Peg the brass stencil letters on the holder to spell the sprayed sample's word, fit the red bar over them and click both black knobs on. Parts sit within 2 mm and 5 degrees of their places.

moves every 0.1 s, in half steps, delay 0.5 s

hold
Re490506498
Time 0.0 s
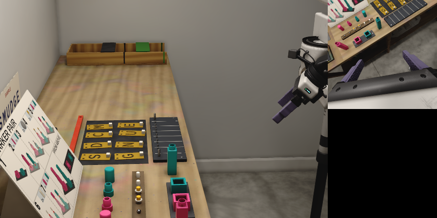C521 R581628569441577524532496595110e659660550

Re476514498
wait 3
B500498500
B500491498
B499482496
B499473495
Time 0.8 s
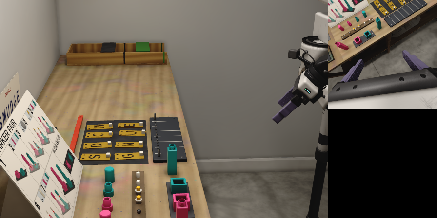C521 R580628569441577524532496595110e655662550

B499469494
B499470494
B499475495
B499483497
hold
hold
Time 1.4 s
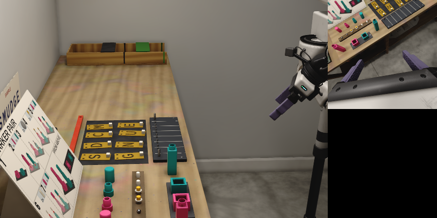C521 R580628576441577524533496594110e654662557

hold
hold
hold
hold
R496502500500500500460
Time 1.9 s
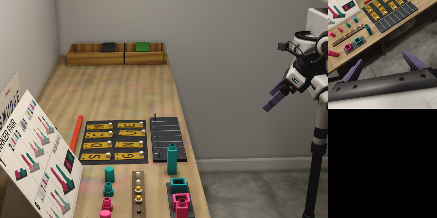C521 R578628590442577525535496594110e653662569

R476506506500498498460e512484494
R452512515498496496460e522462486
R426520521496492496500e522438476
R408526525496490496500e495434466
R400528528496490494460e455446457
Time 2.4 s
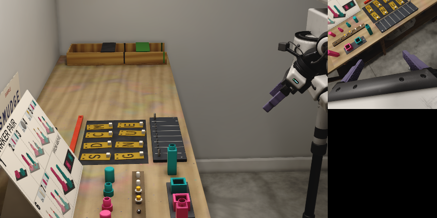C521 R578628589442577525535496594110e653662569

R398528530496492494460e425460457
R396528532498492496467
R396528532498490496500
R398528530496490494500
R398526530496490494500
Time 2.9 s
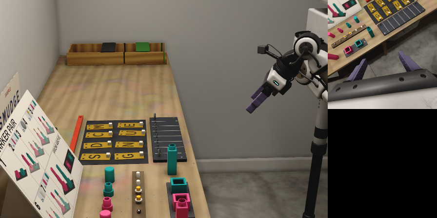C521 R564632593444580521530496595081e655651563

R398526532498490496500
R398526532498490496500
R398526532498492494500
R396526532496492494500e390480516
R398526532498490494500
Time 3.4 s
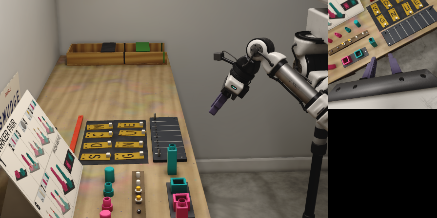C521 R537640601448584515522497597034e631640554

R398526532498490496500
R398526532498490496500
R399526534498492494500
R399526534498492494500
R401526534498492494500
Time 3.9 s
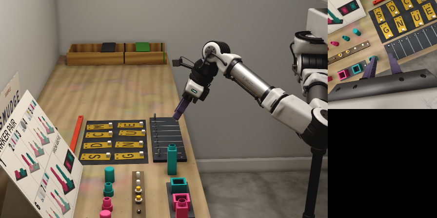C521 R511648609452587509514498599034e603633554

R400524532498490494500
R404524531500490494500
R422520527500494496500
R442514519500496498500
R468506510
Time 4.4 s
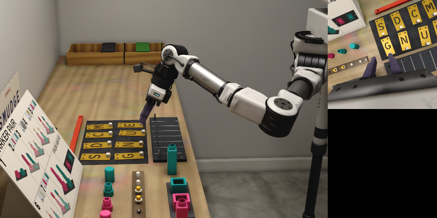C521 R484655617458591504506499600034e577628564

R490502504
hold
hold
hold
R496526496e498520504
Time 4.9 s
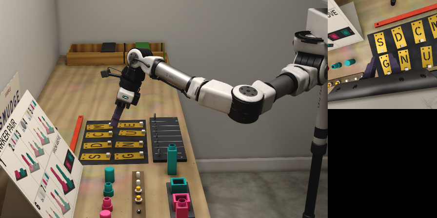C521 R462661623463593500499500600034e559625579

R490554494
R488576492
R486582490498500500500
R488574490
R490560492
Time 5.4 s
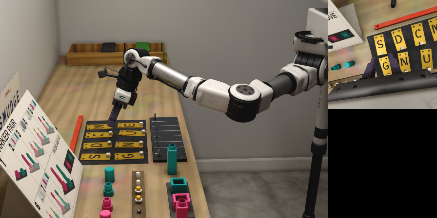C521 R461662624463593500499500600034e558625579

R496534496
hold
hold
hold
hold
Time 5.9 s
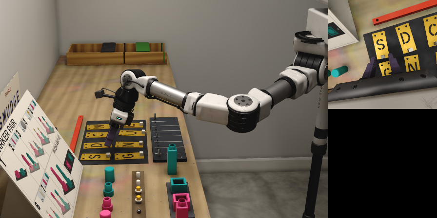C521 R458680622463593499499500600034e558634581

R498510500
R498520500500502500500
R500522502
R500516500
R500508500
hold
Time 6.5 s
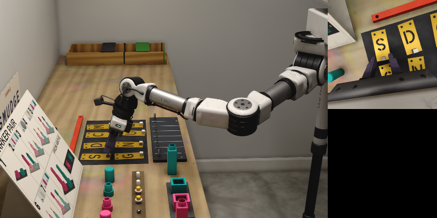C521 R457684621463593499499500600034e558636581

R500500500500500500466
hold
R500500500
hold
hold
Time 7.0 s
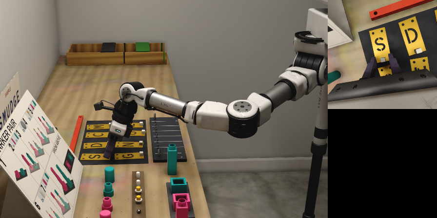C521 R457688621463593500500500600034e559638582

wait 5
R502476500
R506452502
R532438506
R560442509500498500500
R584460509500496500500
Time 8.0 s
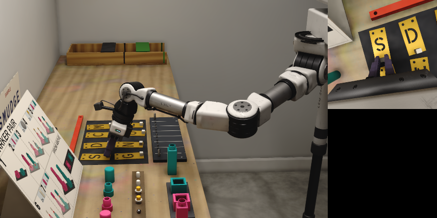C521 R457688621463593500500500600013e559638582

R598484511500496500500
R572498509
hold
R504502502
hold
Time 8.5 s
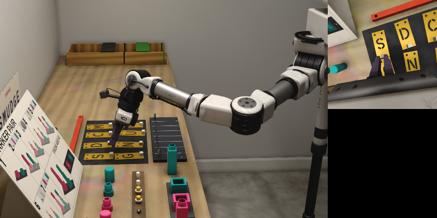C521 R464677623462593500500500600003e561633577

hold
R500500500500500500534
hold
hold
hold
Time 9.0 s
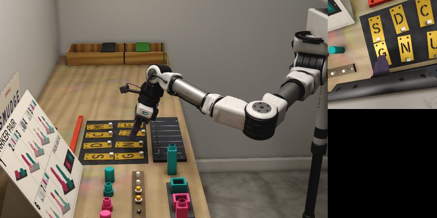C521 R478674625462592499498500600000e569634571

hold
hold
hold
hold
R478502498
R452506495
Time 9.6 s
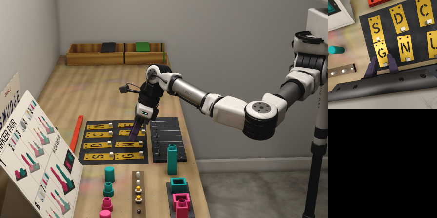C521 R478674625462593499498500600033e569634571

R428518493
R420530493500502500500
R440538495
R468540496500500500500
R488526498
R496510500
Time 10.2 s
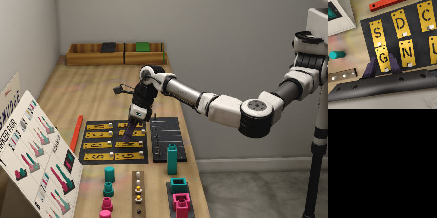C521 R471676624462593499498500600034e566634573

hold
hold
hold
R500510498
R500520496
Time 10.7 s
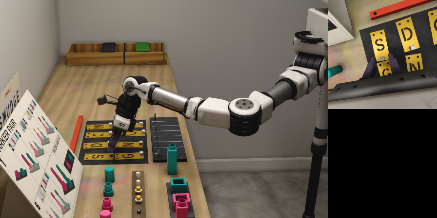C521 R460684623463593499499500600034e559636580

R500522496
R500518498
hold
hold
hold
R500500500502500500466
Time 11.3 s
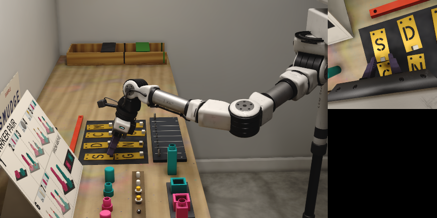C521 R460687622463593499498500600034e560637580

hold
R500500500500500500500
hold
hold
hold
hold
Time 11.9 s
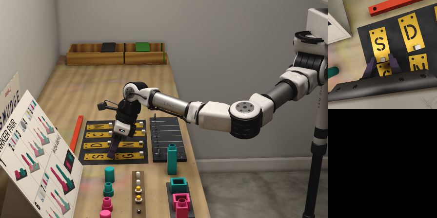C521 R460688622463593500499500600034e560638580

hold
R500478500
R506454502
R528438506
R554440507
R578458509500498500500
R594480511
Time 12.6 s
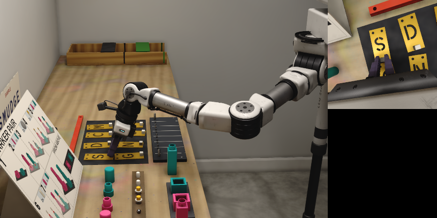C521 R460688622463593500498500600013e560638580

R600496512500496498500
R600502512e552520467
R602504512500498498500e552522471
R602504512500498498500
R600506512500496500500
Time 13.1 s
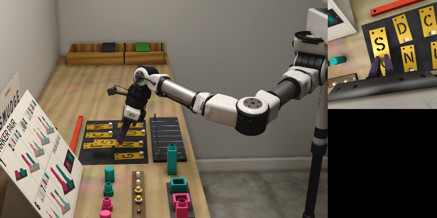C521 R470675623462593499498500600013e565633574

R594512511
R572518509500498498500
R546522505
R522516504
R506506502
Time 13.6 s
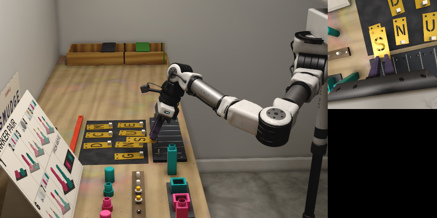C521 R497674627462593499496500600013e579637565

hold
hold
hold
hold
hold
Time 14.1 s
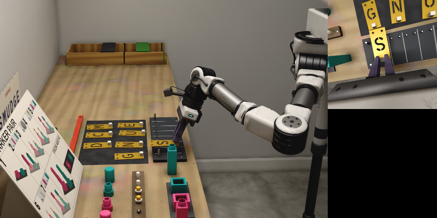C521 R514678630463593498494500600013e588641561

R518510504
R532520506
R528524506502502502500
R514526502
R504522500500500500500
R502516500500500500521
R500508500
hold
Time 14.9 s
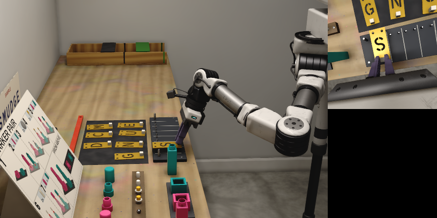C521 R517680630463593498494499600013e591642561

hold
hold
hold
hold
hold
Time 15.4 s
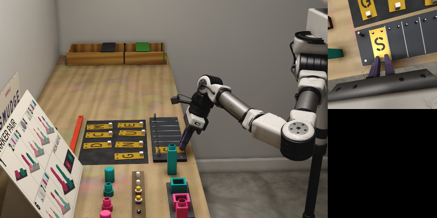C521 R519684631462592500495498600013e594645560

R496474504
R488450512
R463450537500498500500
R435464559
R419480573500498500500
R417490577500498500500
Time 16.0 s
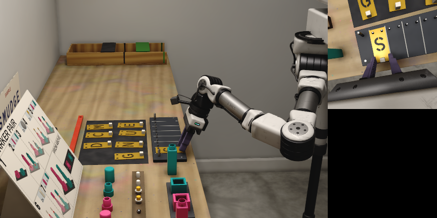C521 R519684631462593500495498600034e594645560

R417496577500498502500e407492573
R415498577500498502500
R415500577500496502500
R415498577
R417498577500498502500
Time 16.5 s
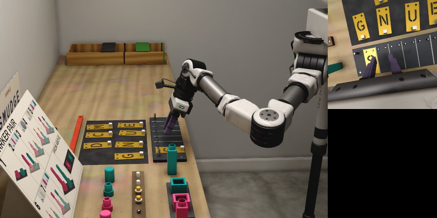C521 R504675644463593499493499600034e575639568

R417498575500498500500
R417498575
R417500577502498502500
R417510575
R423522569500498502500
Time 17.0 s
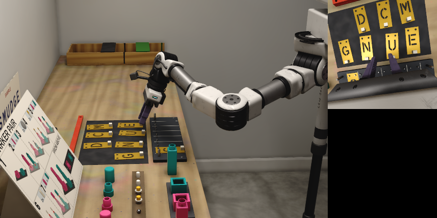C521 R482675664463593497491500600034e552635589

R445534547
R468540524
R486530506
hold
hold
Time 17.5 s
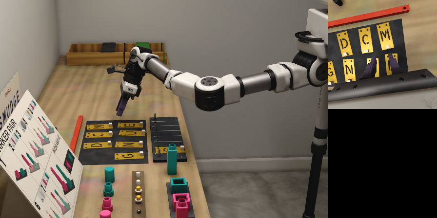C521 R460676684464593496489500599034e538630615

hold
R500500500500498500500
hold
R500500500
hold
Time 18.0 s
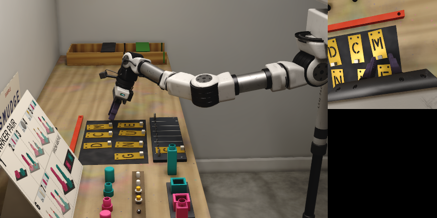C521 R454683689463593496488500599034e536631626

R500502498
R496514490
R492524482
R492528486
R496526494
R500516500
hold
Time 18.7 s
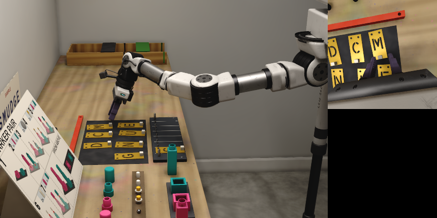C521 R454683688463593495487500599034e536631626

hold
R500500500500500500466
hold
hold
hold
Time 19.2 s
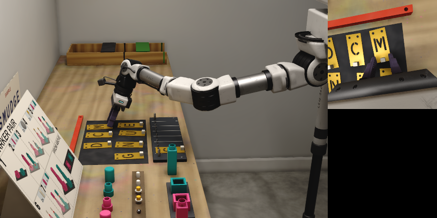C521 R452689686463593495487500599034e536634625

hold
hold
hold
hold
R502472500
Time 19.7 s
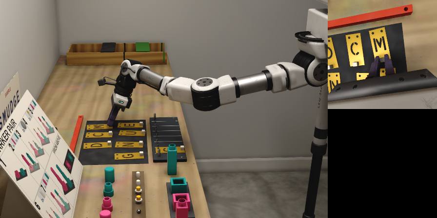C521 R452689686463593495487500599013e536634625

R506444496
R528428480500502500500
R553432459
R573454443500502500500e527504412
R585480435
R591498431500504498500
R593504431498504498500
R593504431498504498500
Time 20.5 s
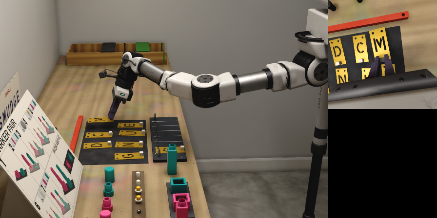C521 R455679684463593495488500599013e536630621

R593504431
R593504431500502498500
R593504431500504498500
R593506431498504498500
R591510433
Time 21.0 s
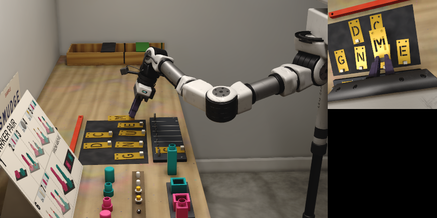C521 R477673668462593497491500600013e547633596

R571518447500502498500
R547524465
R522518484
R508506496
hold
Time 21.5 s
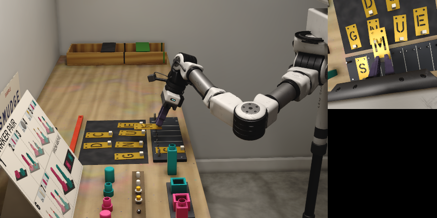C521 R502673650462593498494500600013e565638575

hold
hold
hold
hold
R516512498500500502500
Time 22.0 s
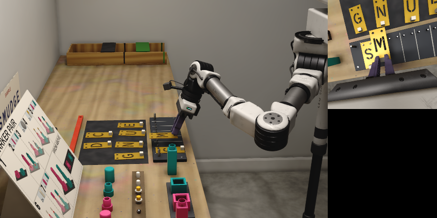C521 R513676642463593498495500600013e577641567

R532526498502500502500
R526532498
R512532498
R502526500
R500518500500500500521
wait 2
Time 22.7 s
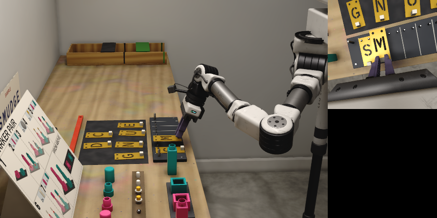C521 R517680642462592499495499600013e580643566

hold
hold
hold
R498478502
R492458508
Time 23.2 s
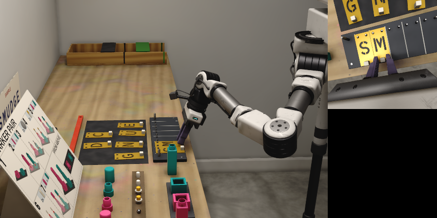C521 R518684642462593500495498600028e583645566

R470452530500504498500
R445462551500506498500
R429476565500508498500
R425488569500508498500
R423496569500508500500
R423502567500508500500e435494567
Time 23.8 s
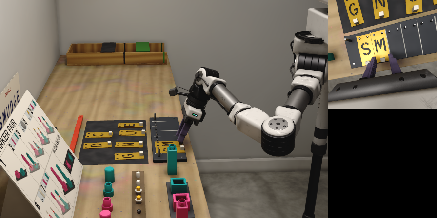C521 R517680643462593499495499600034e581643566

R427512565500508500500
R433524561500508500500
R455534541
R476538520500502500500
R492526506
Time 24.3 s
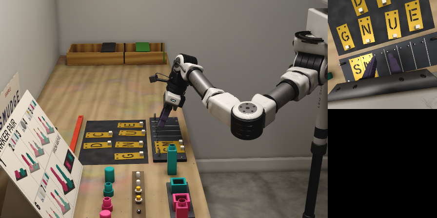C521 R499675659464593501502499600034e560637580

hold
hold
R500500498
hold
hold
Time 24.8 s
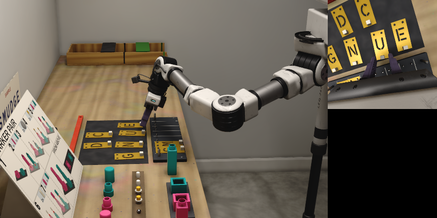C521 R485682671466594502507500600034e550638594

hold
R498512496
R496526492
R498528492
R500520496
R500510500
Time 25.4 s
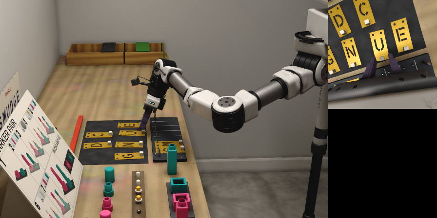C521 R485683671465594502507500600034e550639594

hold
hold
R500500500500500500466
hold
hold
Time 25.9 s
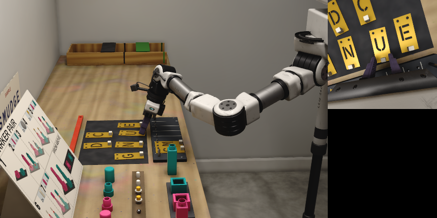C521 R484688670465594503507500600034e551641593

hold
hold
hold
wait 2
R502476500
R506452498
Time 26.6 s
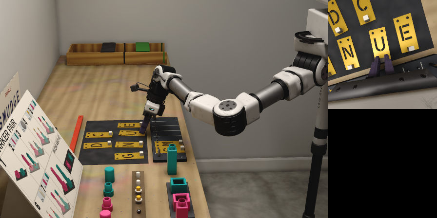C521 R484688670465594503507500600013e551641593

R524436488500498500500
R546436473500494500500
R565454459500492500500
R579478453500490500500
R585496449498490500500
R583508451498490498500e553522451
R565518461500492498500
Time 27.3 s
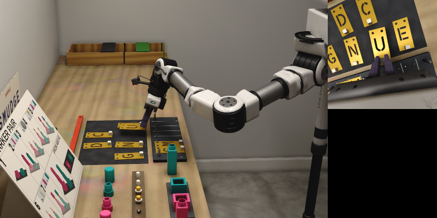C521 R487680669465594502506500600013e551637591

R542524475500494498500
R520518488
hold
hold
hold
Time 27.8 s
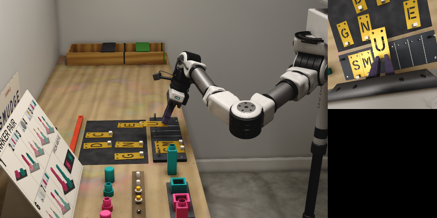C521 R507674657465594499498500600013e562638578

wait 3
R516512500
R532524498502500502500
R526532498
R512532498
R502526500
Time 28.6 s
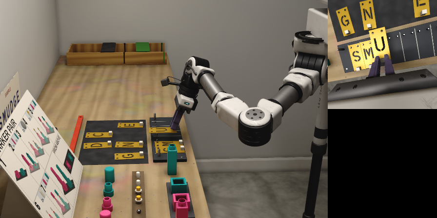C521 R512677654466594498495500600013e567641575

R500516500500500500521
R500508500
hold
hold
hold
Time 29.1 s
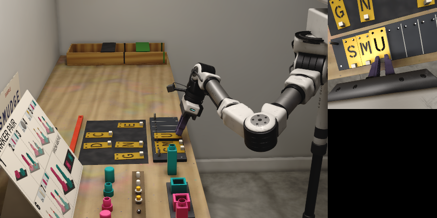C521 R517683654465594499495499600013e571645573

hold
hold
hold
hold
hold
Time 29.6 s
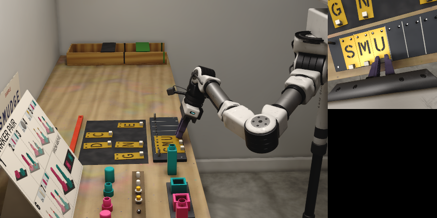C521 R517685654465594499495499600015e572645573

R496474500
R486452498
R452452495500498500500
R416464491500496500500
R396478490
R392490490500498502500
R392496490500496504500
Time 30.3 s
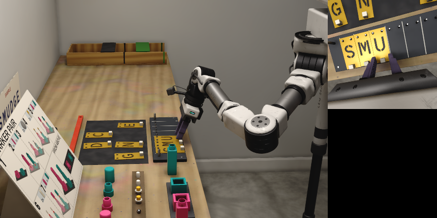C521 R517683654465594500495499600034e571645573

R390498488
R390498488500496502500
R392500488e461490545
R394510490500498504500
R402522490500498504500
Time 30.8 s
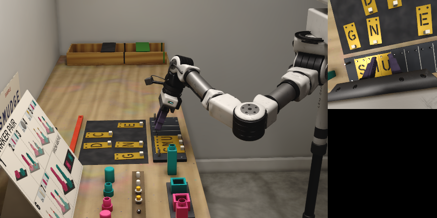C521 R495675651465594498493499600034e562637578

R430534491
R462540495498498502500
R484530498
R496512500
hold
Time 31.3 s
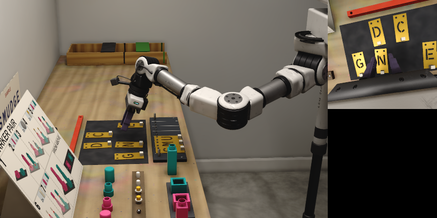C521 R466676648464593497490499599034e552634589

hold
hold
R498514494
R498526488
R498526490
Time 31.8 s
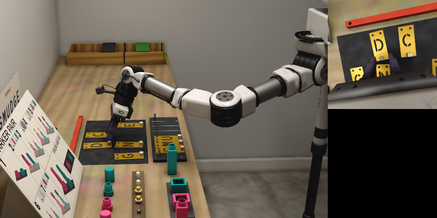C521 R456683646463593496489500599034e548635595

R500520496
R500512500
hold
hold
R500500500500500500466
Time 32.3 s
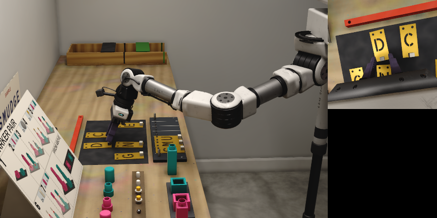C521 R456686645463593496489500599034e549636594

hold
hold
hold
hold
hold
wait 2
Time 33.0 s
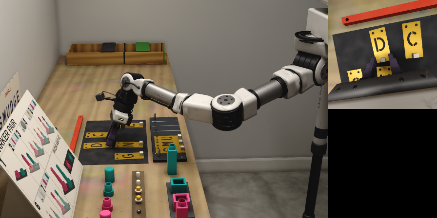C521 R456689645463593496489500599034e549638594

R502474502
R508448504
R530432512
R558436519500502500500
R582456529500504500500
R597480535
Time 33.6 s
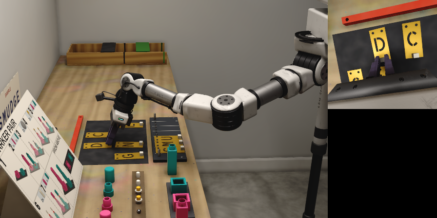C521 R456689645463593495489500599013e549638594

R603496536500504498500
R603502536500504498500
R603504536500504500500e520522484
R605504538500504500500e516524490
R603506536
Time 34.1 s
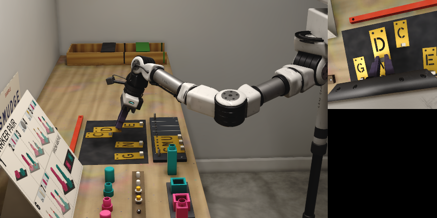C521 R467674649462592496490500599013e551633589

R599510534500504498500
R576518527
R550524519
R524518510
R508506504
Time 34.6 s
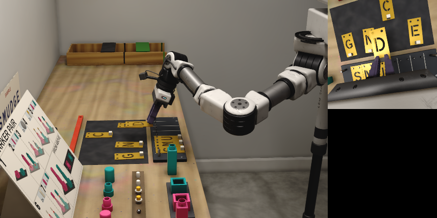C521 R494673659462592498494500600013e557637583

hold
hold
hold
hold
hold
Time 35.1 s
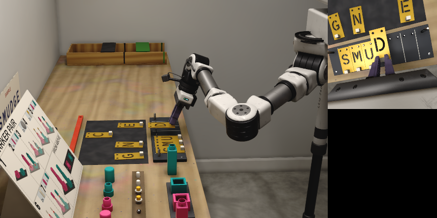C521 R512677665462593499495500600013e559641583

R518512500
R532524500500500502500
R526530498
R512532498
R502526500
R500516500500500500521
R500508498
hold
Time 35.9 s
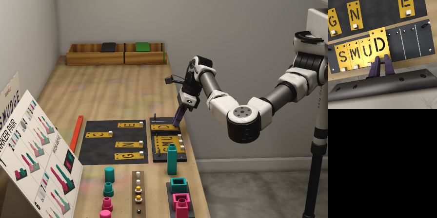C521 R515679665462593499495499600013e560642582

hold
hold
hold
hold
hold
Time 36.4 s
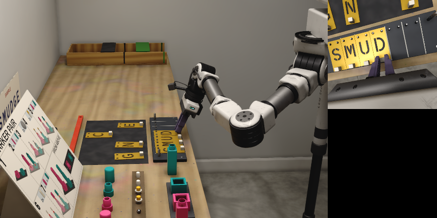C521 R517684665462592499496499600013e562645581

R496474496
R490450488
R469452460500500498500
R445468431500498498500
R431482413500496498500
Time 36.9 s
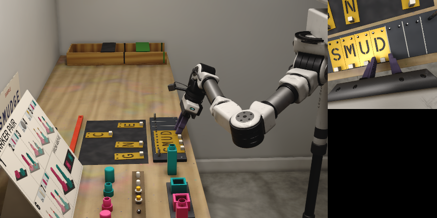C521 R517685665462592499495499600034e562645581

R429492411500496498500
R431498411500496496500
R431500411
R431510413500498498500e518498486
R435520419500498498500e512508494
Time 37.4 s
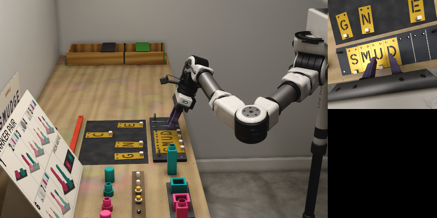C521 R508676655463593498494499600034e564640577

R455534443
R476542468498498500500
R490528488
R498510498
hold
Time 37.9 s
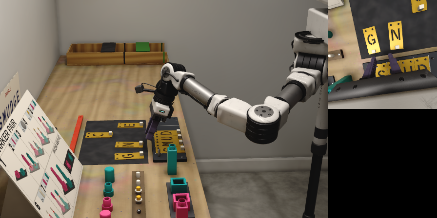C521 R489677631466594497492500600034e571637570

hold
hold
R502512500
R502522500
R500524500
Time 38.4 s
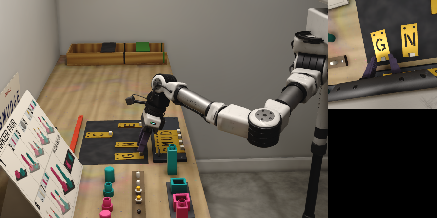C521 R484683625466594496491500600034e572640570

R500518500
hold
R500502500
R500500500500500500466
hold
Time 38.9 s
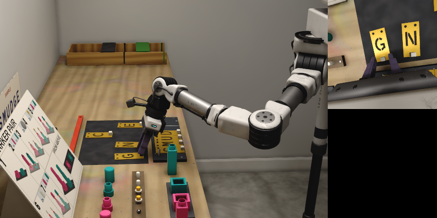C521 R485686625466594496491500600034e573641570

hold
hold
hold
hold
hold
hold
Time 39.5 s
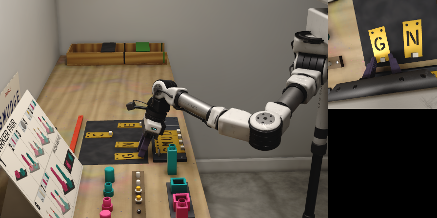C521 R485688625466594496491500600028e573642570

R500476502
R502450508
R514436530
R529438558
R541458579500502500500
R545482591502504500500
R547496595
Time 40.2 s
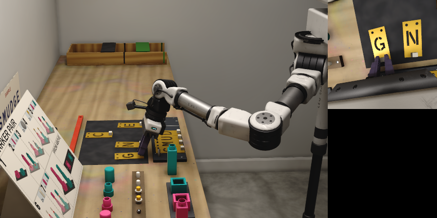C521 R485686625466594496491500600013e573641570

R547500595500502500500
R549500597500504500500
R547500595e457510549
R547502595500502500500e453490551
R545506591500502502500e453470549
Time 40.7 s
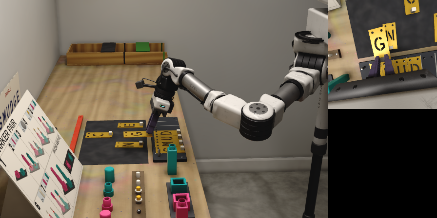C521 R493674641466594497492500600013e567636574

R535514569e467482537
R523520546502502500500
R510516522
hold
hold
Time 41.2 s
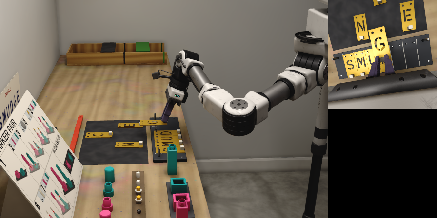C521 R506674666466594498494500600013e555636585

hold
hold
hold
hold
R516510498
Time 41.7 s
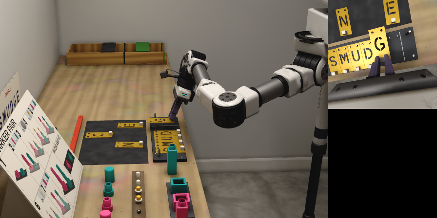C521 R511677677465594499495500600013e550634592

R532522498
R526530498500502500500
R512532500
R504526500
R500516498500500500521
R500508498
hold
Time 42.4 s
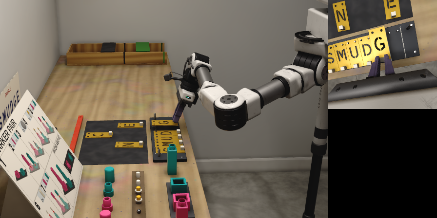C521 R515680677465594499496499600013e551636590

hold
hold
hold
hold
hold
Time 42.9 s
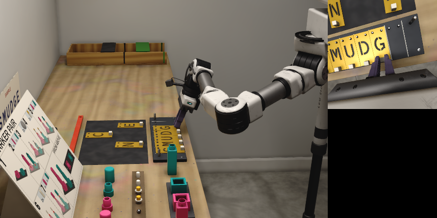C521 R516685677465594499496499600013e553638590

R496476502
R486454508
R456452519500502500500
R424464531500504500500
R407480539500504500500
R401494542500504502500
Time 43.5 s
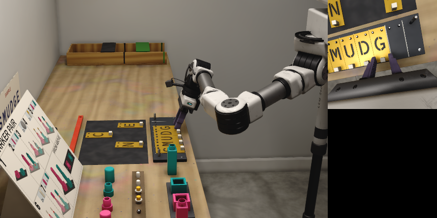C521 R516685677466594499496499600034e553639590

R403508540500504502500
R411520535500504502500
R436534525
R466540513500502502500
R486528504
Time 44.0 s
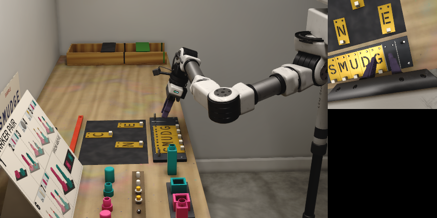C521 R502676682466594500498500600034e546632598

hold
R500502500
hold
hold
hold
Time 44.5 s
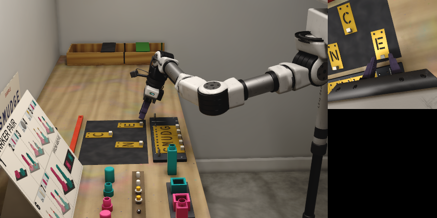C521 R483682690465594500501500600034e540632609

R500512498
R498524496
R498524496
R498518498
hold
hold
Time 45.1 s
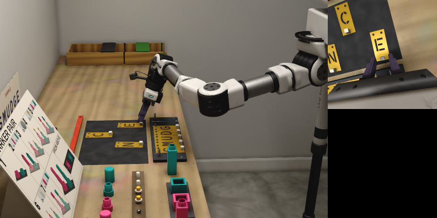C521 R482684690465594500501500600034e541633609

R500500500500500500466
hold
hold
hold
hold
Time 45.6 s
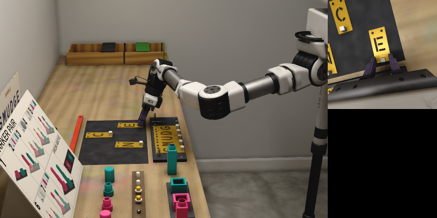C521 R482689689465594500501500600034e541635609

hold
hold
hold
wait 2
R500480500
R504458500
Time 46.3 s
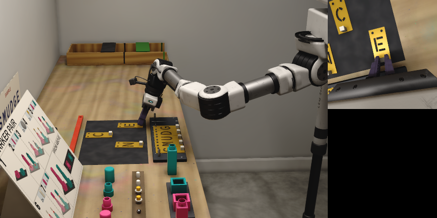C521 R482689689465594500501500600013e541635609

R522438500
R546434499500498502500
R568452497500496500500e506490482
R584478497500494500500e510506480
R592498497500494500500
R588508497498494500500
R566516497
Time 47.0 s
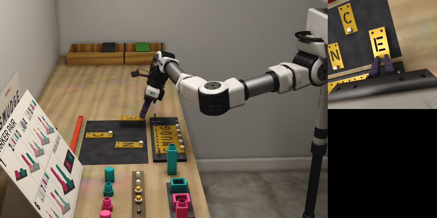C521 R485679689464593500501500600013e541631608

R540522497500498498500
R520516500
hold
hold
hold
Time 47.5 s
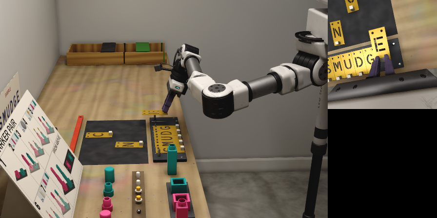C521 R507675688464593498496500600013e543632603

hold
hold
R500500500
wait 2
R516512500
R530524500
R524530498
R512530498502500500500
R504524500
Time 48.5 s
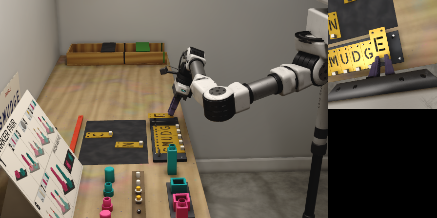C521 R511677688465594498496500600013e544634602

R500516500500500500521
R500508500
hold
hold
hold
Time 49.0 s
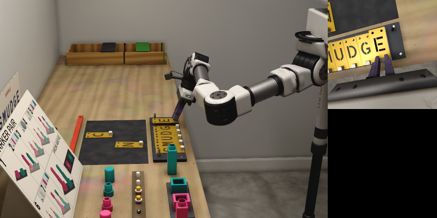C521 R515683688465594499496499600013e545637601

hold
hold
hold
R498476500500502500500
R494452498500506500500
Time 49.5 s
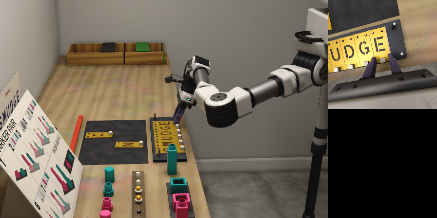C521 R515685688465594499496499600034e546638601

R480448492500516500500
R462460485500528498506
R452478479500536498500
R450492477500538498500
R452498479500538498500
R454498479500536500500
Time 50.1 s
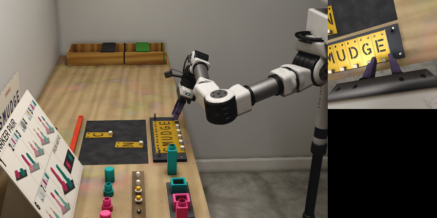C521 R514679688465593500499500600034e545635600

R454500479500536500500
R452500479498538498500
R452500479498538498500
R454500479500538500500
R456500479500538500500
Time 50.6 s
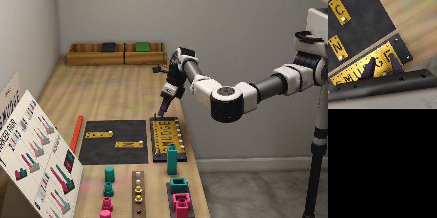C521 R502675682468594511532499595040e548631593

R454498479500536500500
R454498481498536498500
R454500481498538498500
R456500479500538500500
R456498477500538500500
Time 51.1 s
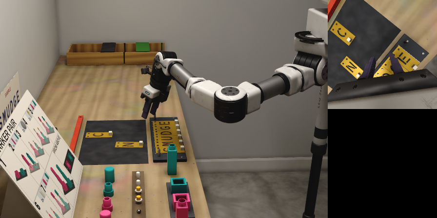C521 R489675677474594521562499578040e551629589

R456498479498538500500
R456500481498538500500
R454500479500536500500
R454500477500536500500
R454506477498538502500
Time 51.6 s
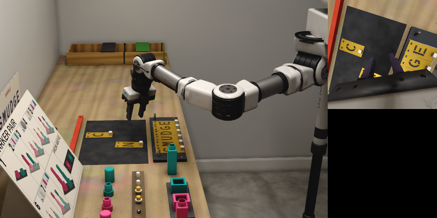C521 R476675671483594528585499553040e549628591

R458516479498536502500
R470530484498526500500
R482538492500514500500
R492528496500506500500
hold
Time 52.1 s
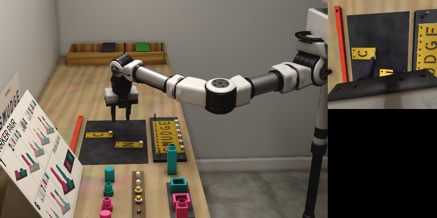C521 R464675664494595531598499521040e544627599

hold
hold
B501500500
B509498500
B523496500
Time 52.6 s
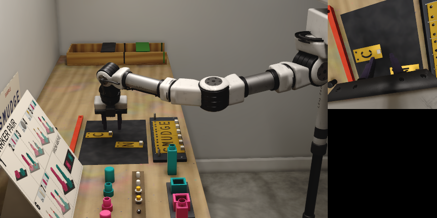C521 R458682661499595531600499504040e540628608

B538493500
B549490500
B553489500
B551490500
B543492501
B531494501
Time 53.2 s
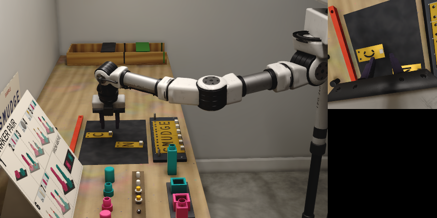C521 R454681662499595531600500504040e536628608

B515497500
hold
hold
hold
hold
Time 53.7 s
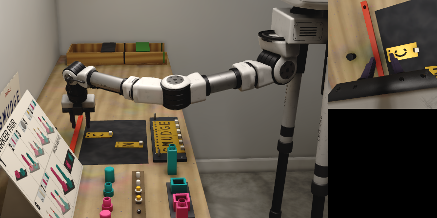C521 R427682665499595531600499504040e510628611

hold
hold
R502518492
R504536484
R504538486
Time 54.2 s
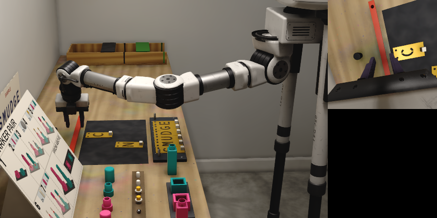C521 R424682665499595531600500504040e506628612

R502526496
R500514500
hold
hold
R500500500498500500460
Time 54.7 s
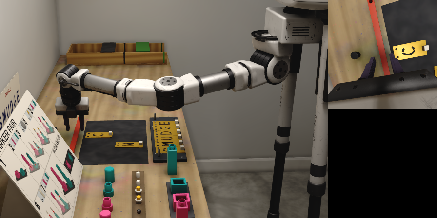C521 R424686664499595531600500505040e507629611

hold
hold
hold
hold
hold
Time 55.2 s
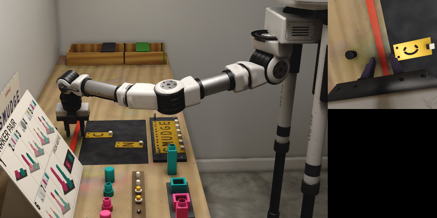C521 R424689663499595531600500504040e507631610

hold
hold
R500476500
R506450500
R526430498
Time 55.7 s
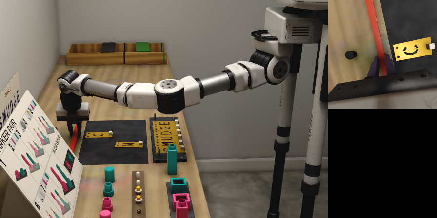C521 R424689663499595530600500504017e507631611

R552428493
R578448491
R594472491
R604492491
R606500488500500500500
R606502488
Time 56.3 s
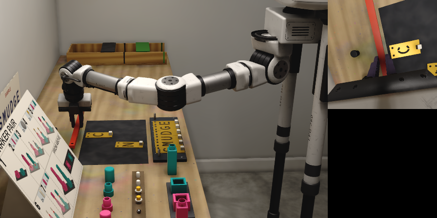C521 R428679663499595530600500505017e508627607

R606502490
R606504490e557520449
R606504490e559522453
R604504490500500498500e559520457
R600504491
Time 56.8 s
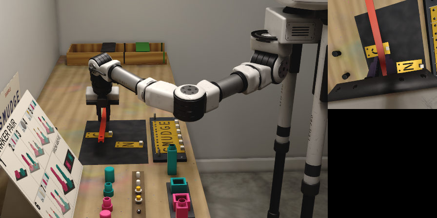C521 R454673661497595530600501505017e521628587

R580510493
R554514495
R526510498
hold
hold
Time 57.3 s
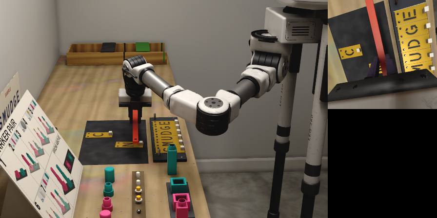C521 R482673659498595531600501505017e537632573

hold
hold
hold
hold
R520502504
R538506505502500500500
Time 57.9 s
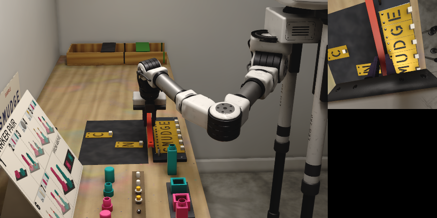C521 R492675658498595531600500505017e544635569

R536514505
R522522504
R508528502
R502530500
R500526498
R500522498500500500522
R500514498
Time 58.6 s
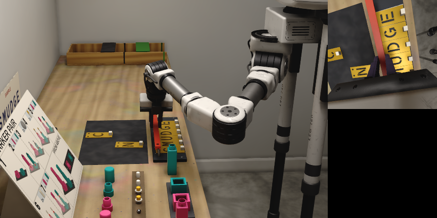C521 R498677659498595532600500505017e547636568

hold
R500502500
hold
hold
hold
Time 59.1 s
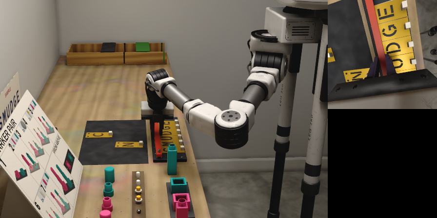C521 R498684660498595532600500505018e549640568

hold
R498472502
R492446502500496500500
R466442506500484500500
R434452511502470500503
R416470511502464500500e452488527
R412488511502462502500
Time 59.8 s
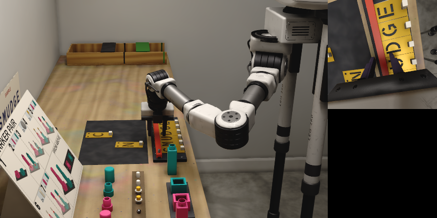C521 R498684659499595532600500505039e549640568

R410498511500460502500
R410498511500460502500
R410498511502460502500
R410498511502460502500
R412498509500460502500
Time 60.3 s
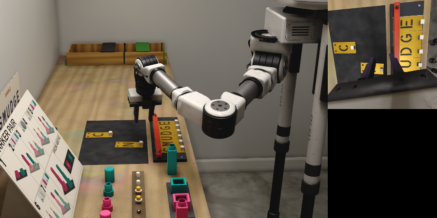C521 R484672661492595532596499526039e541633571

R412498509500460502500
R410498511502462502500
R410498511502462504500e459498549
R412498509500460504500
R414500509500460502500
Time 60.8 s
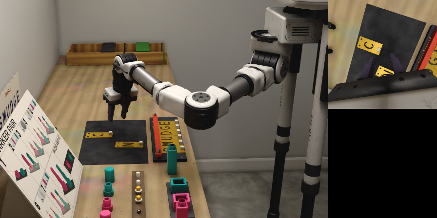C521 R460673664481595527580499560042e529631580

R414498509500460502500
R412498509500460502500
R412498509500462502500
R414504509500462502500
R414518509500462502500
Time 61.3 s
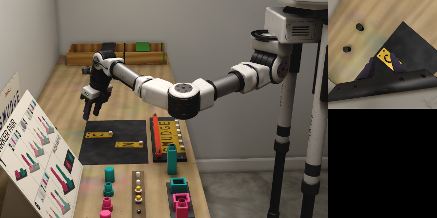C521 R436672666472594518554500584042e517628592

R420534507500464502500
R446546505500474502500
R474550500500488502500
R492534498
R498514498
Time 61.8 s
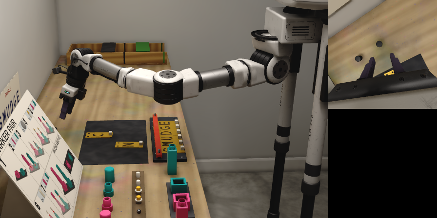C521 R413673668467594507521500598042e506624611

hold
R500500500
hold
hold
R500514500
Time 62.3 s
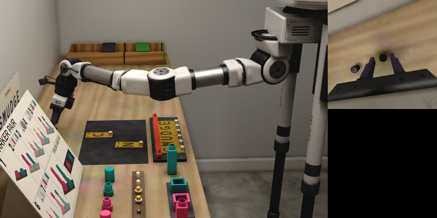C521 R403683669466594502505500600042e502626626

R500530500
R500532500500498500500
R500522498
hold
R500504500
R500500500500500500460
R500500500500500500460
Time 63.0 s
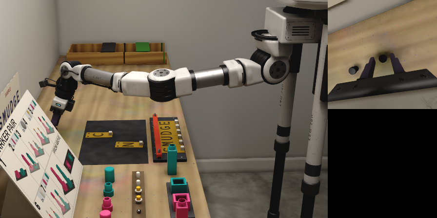C521 R403686669466594502506500600042e502627626

R500500500500500500460
hold
hold
R500500500500500500470
hold
hold
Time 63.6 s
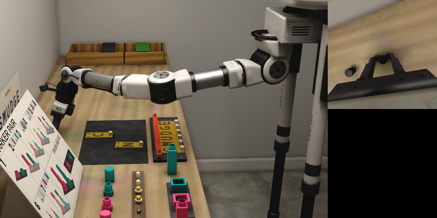C521 R403689669466594502505500600042e502629626

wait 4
R500476500
R506450502
R524430510500502500500
R546428517500504500500
R570448527500506500500
R588474533500508500500e517506446
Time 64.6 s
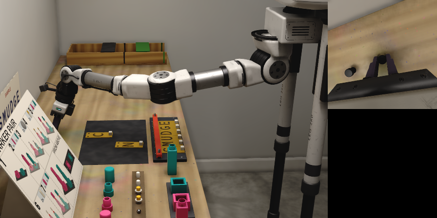C521 R403689669466594502505500600022e502629626

R599492537500508498500
R599500537500508498500
R599504539498508498500
R601504539498508498500
R601504539500508498500
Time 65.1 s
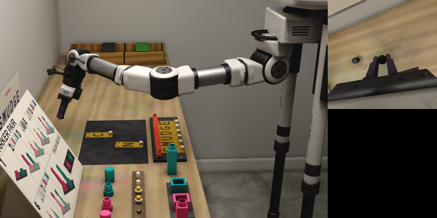C521 R412674672465594503507500600022e504623617

R599504539500508498500
R599504539500508498500
R601504539500508500500
R601504539500508500500
R601504541500508498500
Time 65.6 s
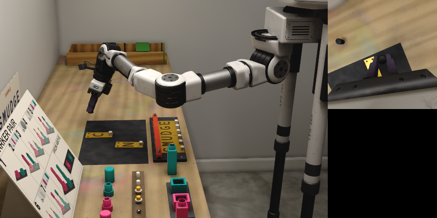C521 R438672683466594505515500599022e508625607

R599504541500508498500
R593506539500508500500
R572512529
R548516519500504498500
R524512510
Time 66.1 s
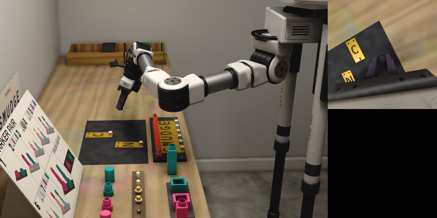C521 R465672693466594508522500598022e510627604

hold
hold
hold
hold
hold
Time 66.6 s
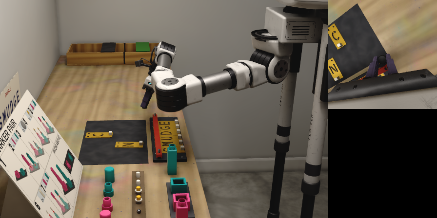C521 R486675701467594509527500596022e508628607

hold
R516504492
R532506486
R538512483e510516484
R532516486
R518518492
R506518496
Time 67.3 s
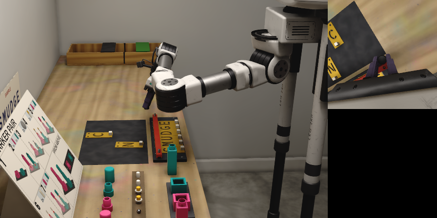C521 R488675702467594510528500596022e508629608

R502518500
R498520498
R498518498
R498518498
R498520498
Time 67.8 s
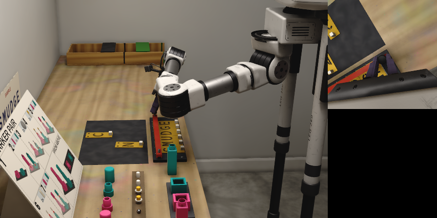C521 R495679699467594510528499596022e510632604

hold
hold
R498514498
R498508498
R498502498
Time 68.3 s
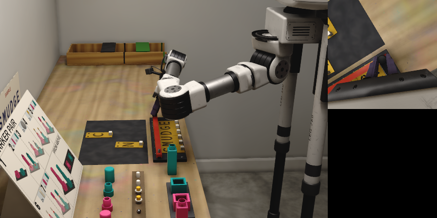C521 R496681699467594511528499596022e511633604

R498498498
hold
hold
hold
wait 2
R500500500500500500500
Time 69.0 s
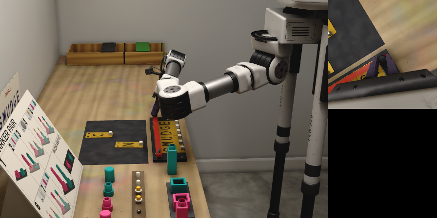C521 R496681699468594510528499596022e511633604

hold
hold
hold
R500500500500500500520
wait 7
R498474498
R490452492498498500500
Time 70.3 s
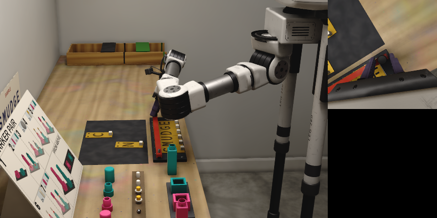C521 R496681699468594510528499596042e511633604

R460456475498496500500
R427474455500492500500
R411488443500490500500
R407496443500490500500
R407498443500492500500
R407498443500492502500
R409498443500490502500
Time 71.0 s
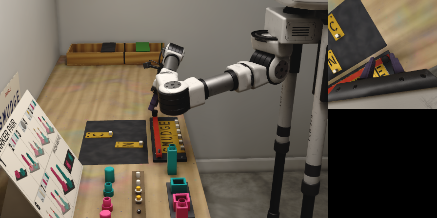C521 R492674696467594509527500596042e511629603

R409498443500490500500
R409498445500490500500
R409498445500492502500
R409498445500492502500
R409498445500490500500
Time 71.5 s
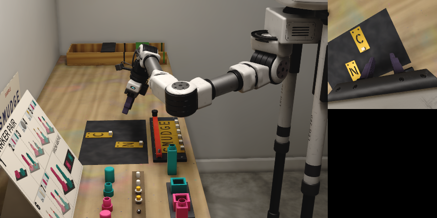C521 R467672681467594506518500598042e516627594

R409498447500490500500
R409498445500492502500
R409500445502492502500
R409504447502490502500
R413520451500490502500
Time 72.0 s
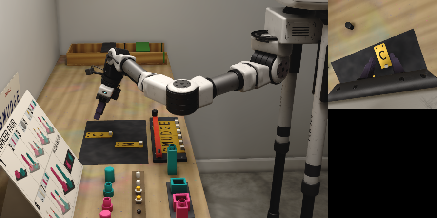C521 R442672666466594503510500600042e516625593

R423534455498492502500
R450546471
R476546488500498500500
R492530498
hold
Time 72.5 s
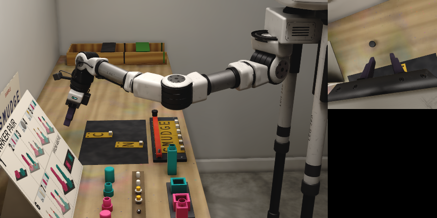C521 R418673651466594501501499600042e511623600

R502502502
hold
hold
hold
R502516500
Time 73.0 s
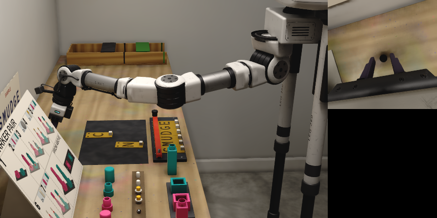C521 R406683644466594499497500600042e507626608

R502530500
R502532500
R500522500
hold
hold
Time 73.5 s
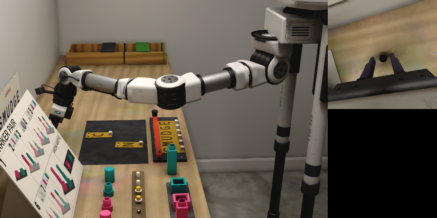C521 R406683644466594499497500600042e508627608

R500500500500500502460
R500500500500500502460
R500500498500500500460
R500500500
hold
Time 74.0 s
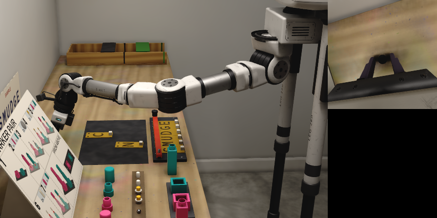C521 R407689644466594499497500600042e508629608

R500500500500500500473
hold
hold
hold
hold
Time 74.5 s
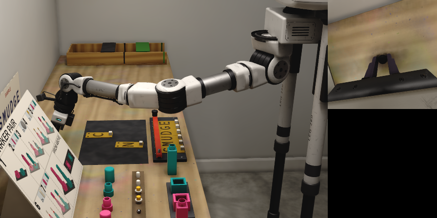C521 R407689644466594499497500600023e508630608

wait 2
R502476500
R504450500e500486494
R520428494500498500500e508476476
R542424487
R568440479500496500500
R588466471500494498500
R598488467500494498500
R602500467500496498500
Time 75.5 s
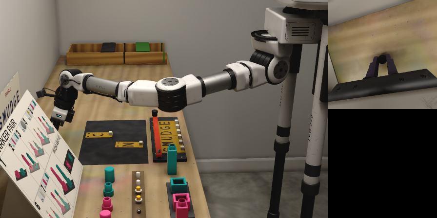C521 R407684644465594499497500600022e508628607

R602506467500494498500
R602504469500494498500
R604504468498494498500
R604504466500494498500
R602504467500494498500e577520449
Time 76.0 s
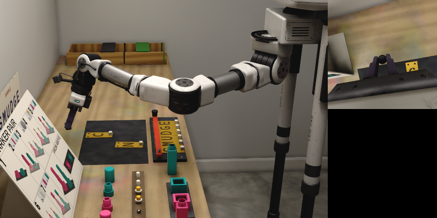C521 R425671638465594498493500600022e519624589

R602506469500494498500e577518455
R604506469500494498500
R604506466500494498500
R602504467500494498500
R598508469500494498500
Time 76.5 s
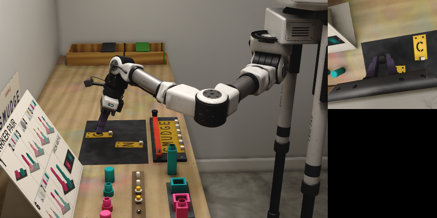C521 R453671630465594496488500599022e537627572

R576514477
R552518485500498498500
R526514492
hold
hold
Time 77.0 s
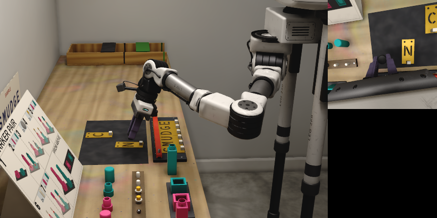C521 R480671622465594494483500598022e560630561

hold
hold
hold
hold
R518502502
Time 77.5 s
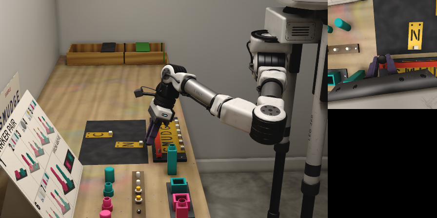C521 R492674618466594493481500598022e572632558

R536506501
R540514501
R532518502
R518520500
R506518498
R500518500
R498518500
R500518498
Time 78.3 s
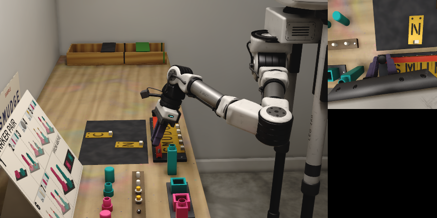C521 R498675619466594494481500598022e577633557

R500516498
R500516498
hold
hold
R500518498
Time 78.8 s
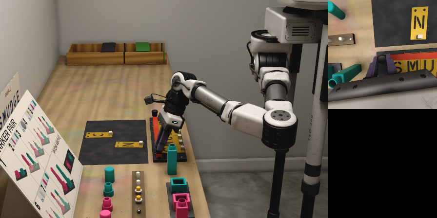C521 R500680619466594494481500598022e580635557

hold
hold
R500518498
hold
hold
R500512498
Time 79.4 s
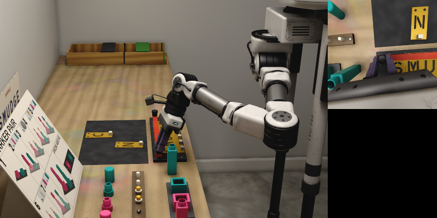C521 R500680619464593494481499598022e580636557

R500508498
R500502498
R500498498
R500496498
hold
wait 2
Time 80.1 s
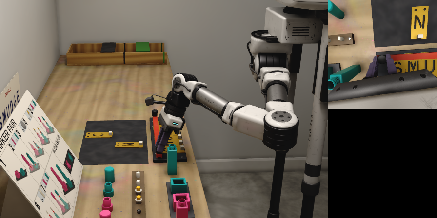C521 R500680619465594494481499598022e580636557

hold
R500500500500500500500
hold
hold
hold
R500500500500500500520
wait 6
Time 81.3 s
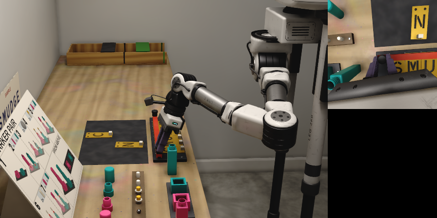C521 R500680619466594494481499598022e580636557

hold
R500472500498500500500
R502442500
R512424504
R522420506
R526430506
R524446506502500500500
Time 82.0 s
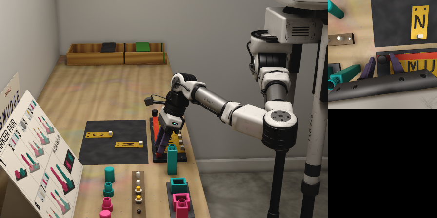C521 R500680619466594494481499598042e580636557

R514470504
hold
hold
hold
hold
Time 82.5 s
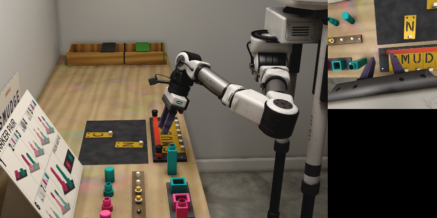C521 R504662620466594493481500598042e578626556

hold
hold
hold
hold
hold
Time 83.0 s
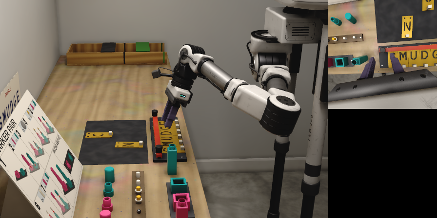C521 R506659620466594494481500598042e579624556

hold
hold
hold
hold
hold
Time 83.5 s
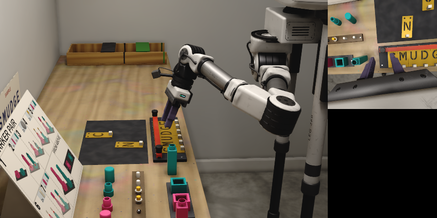C521 R505659620466594494481500598042e579624556

done
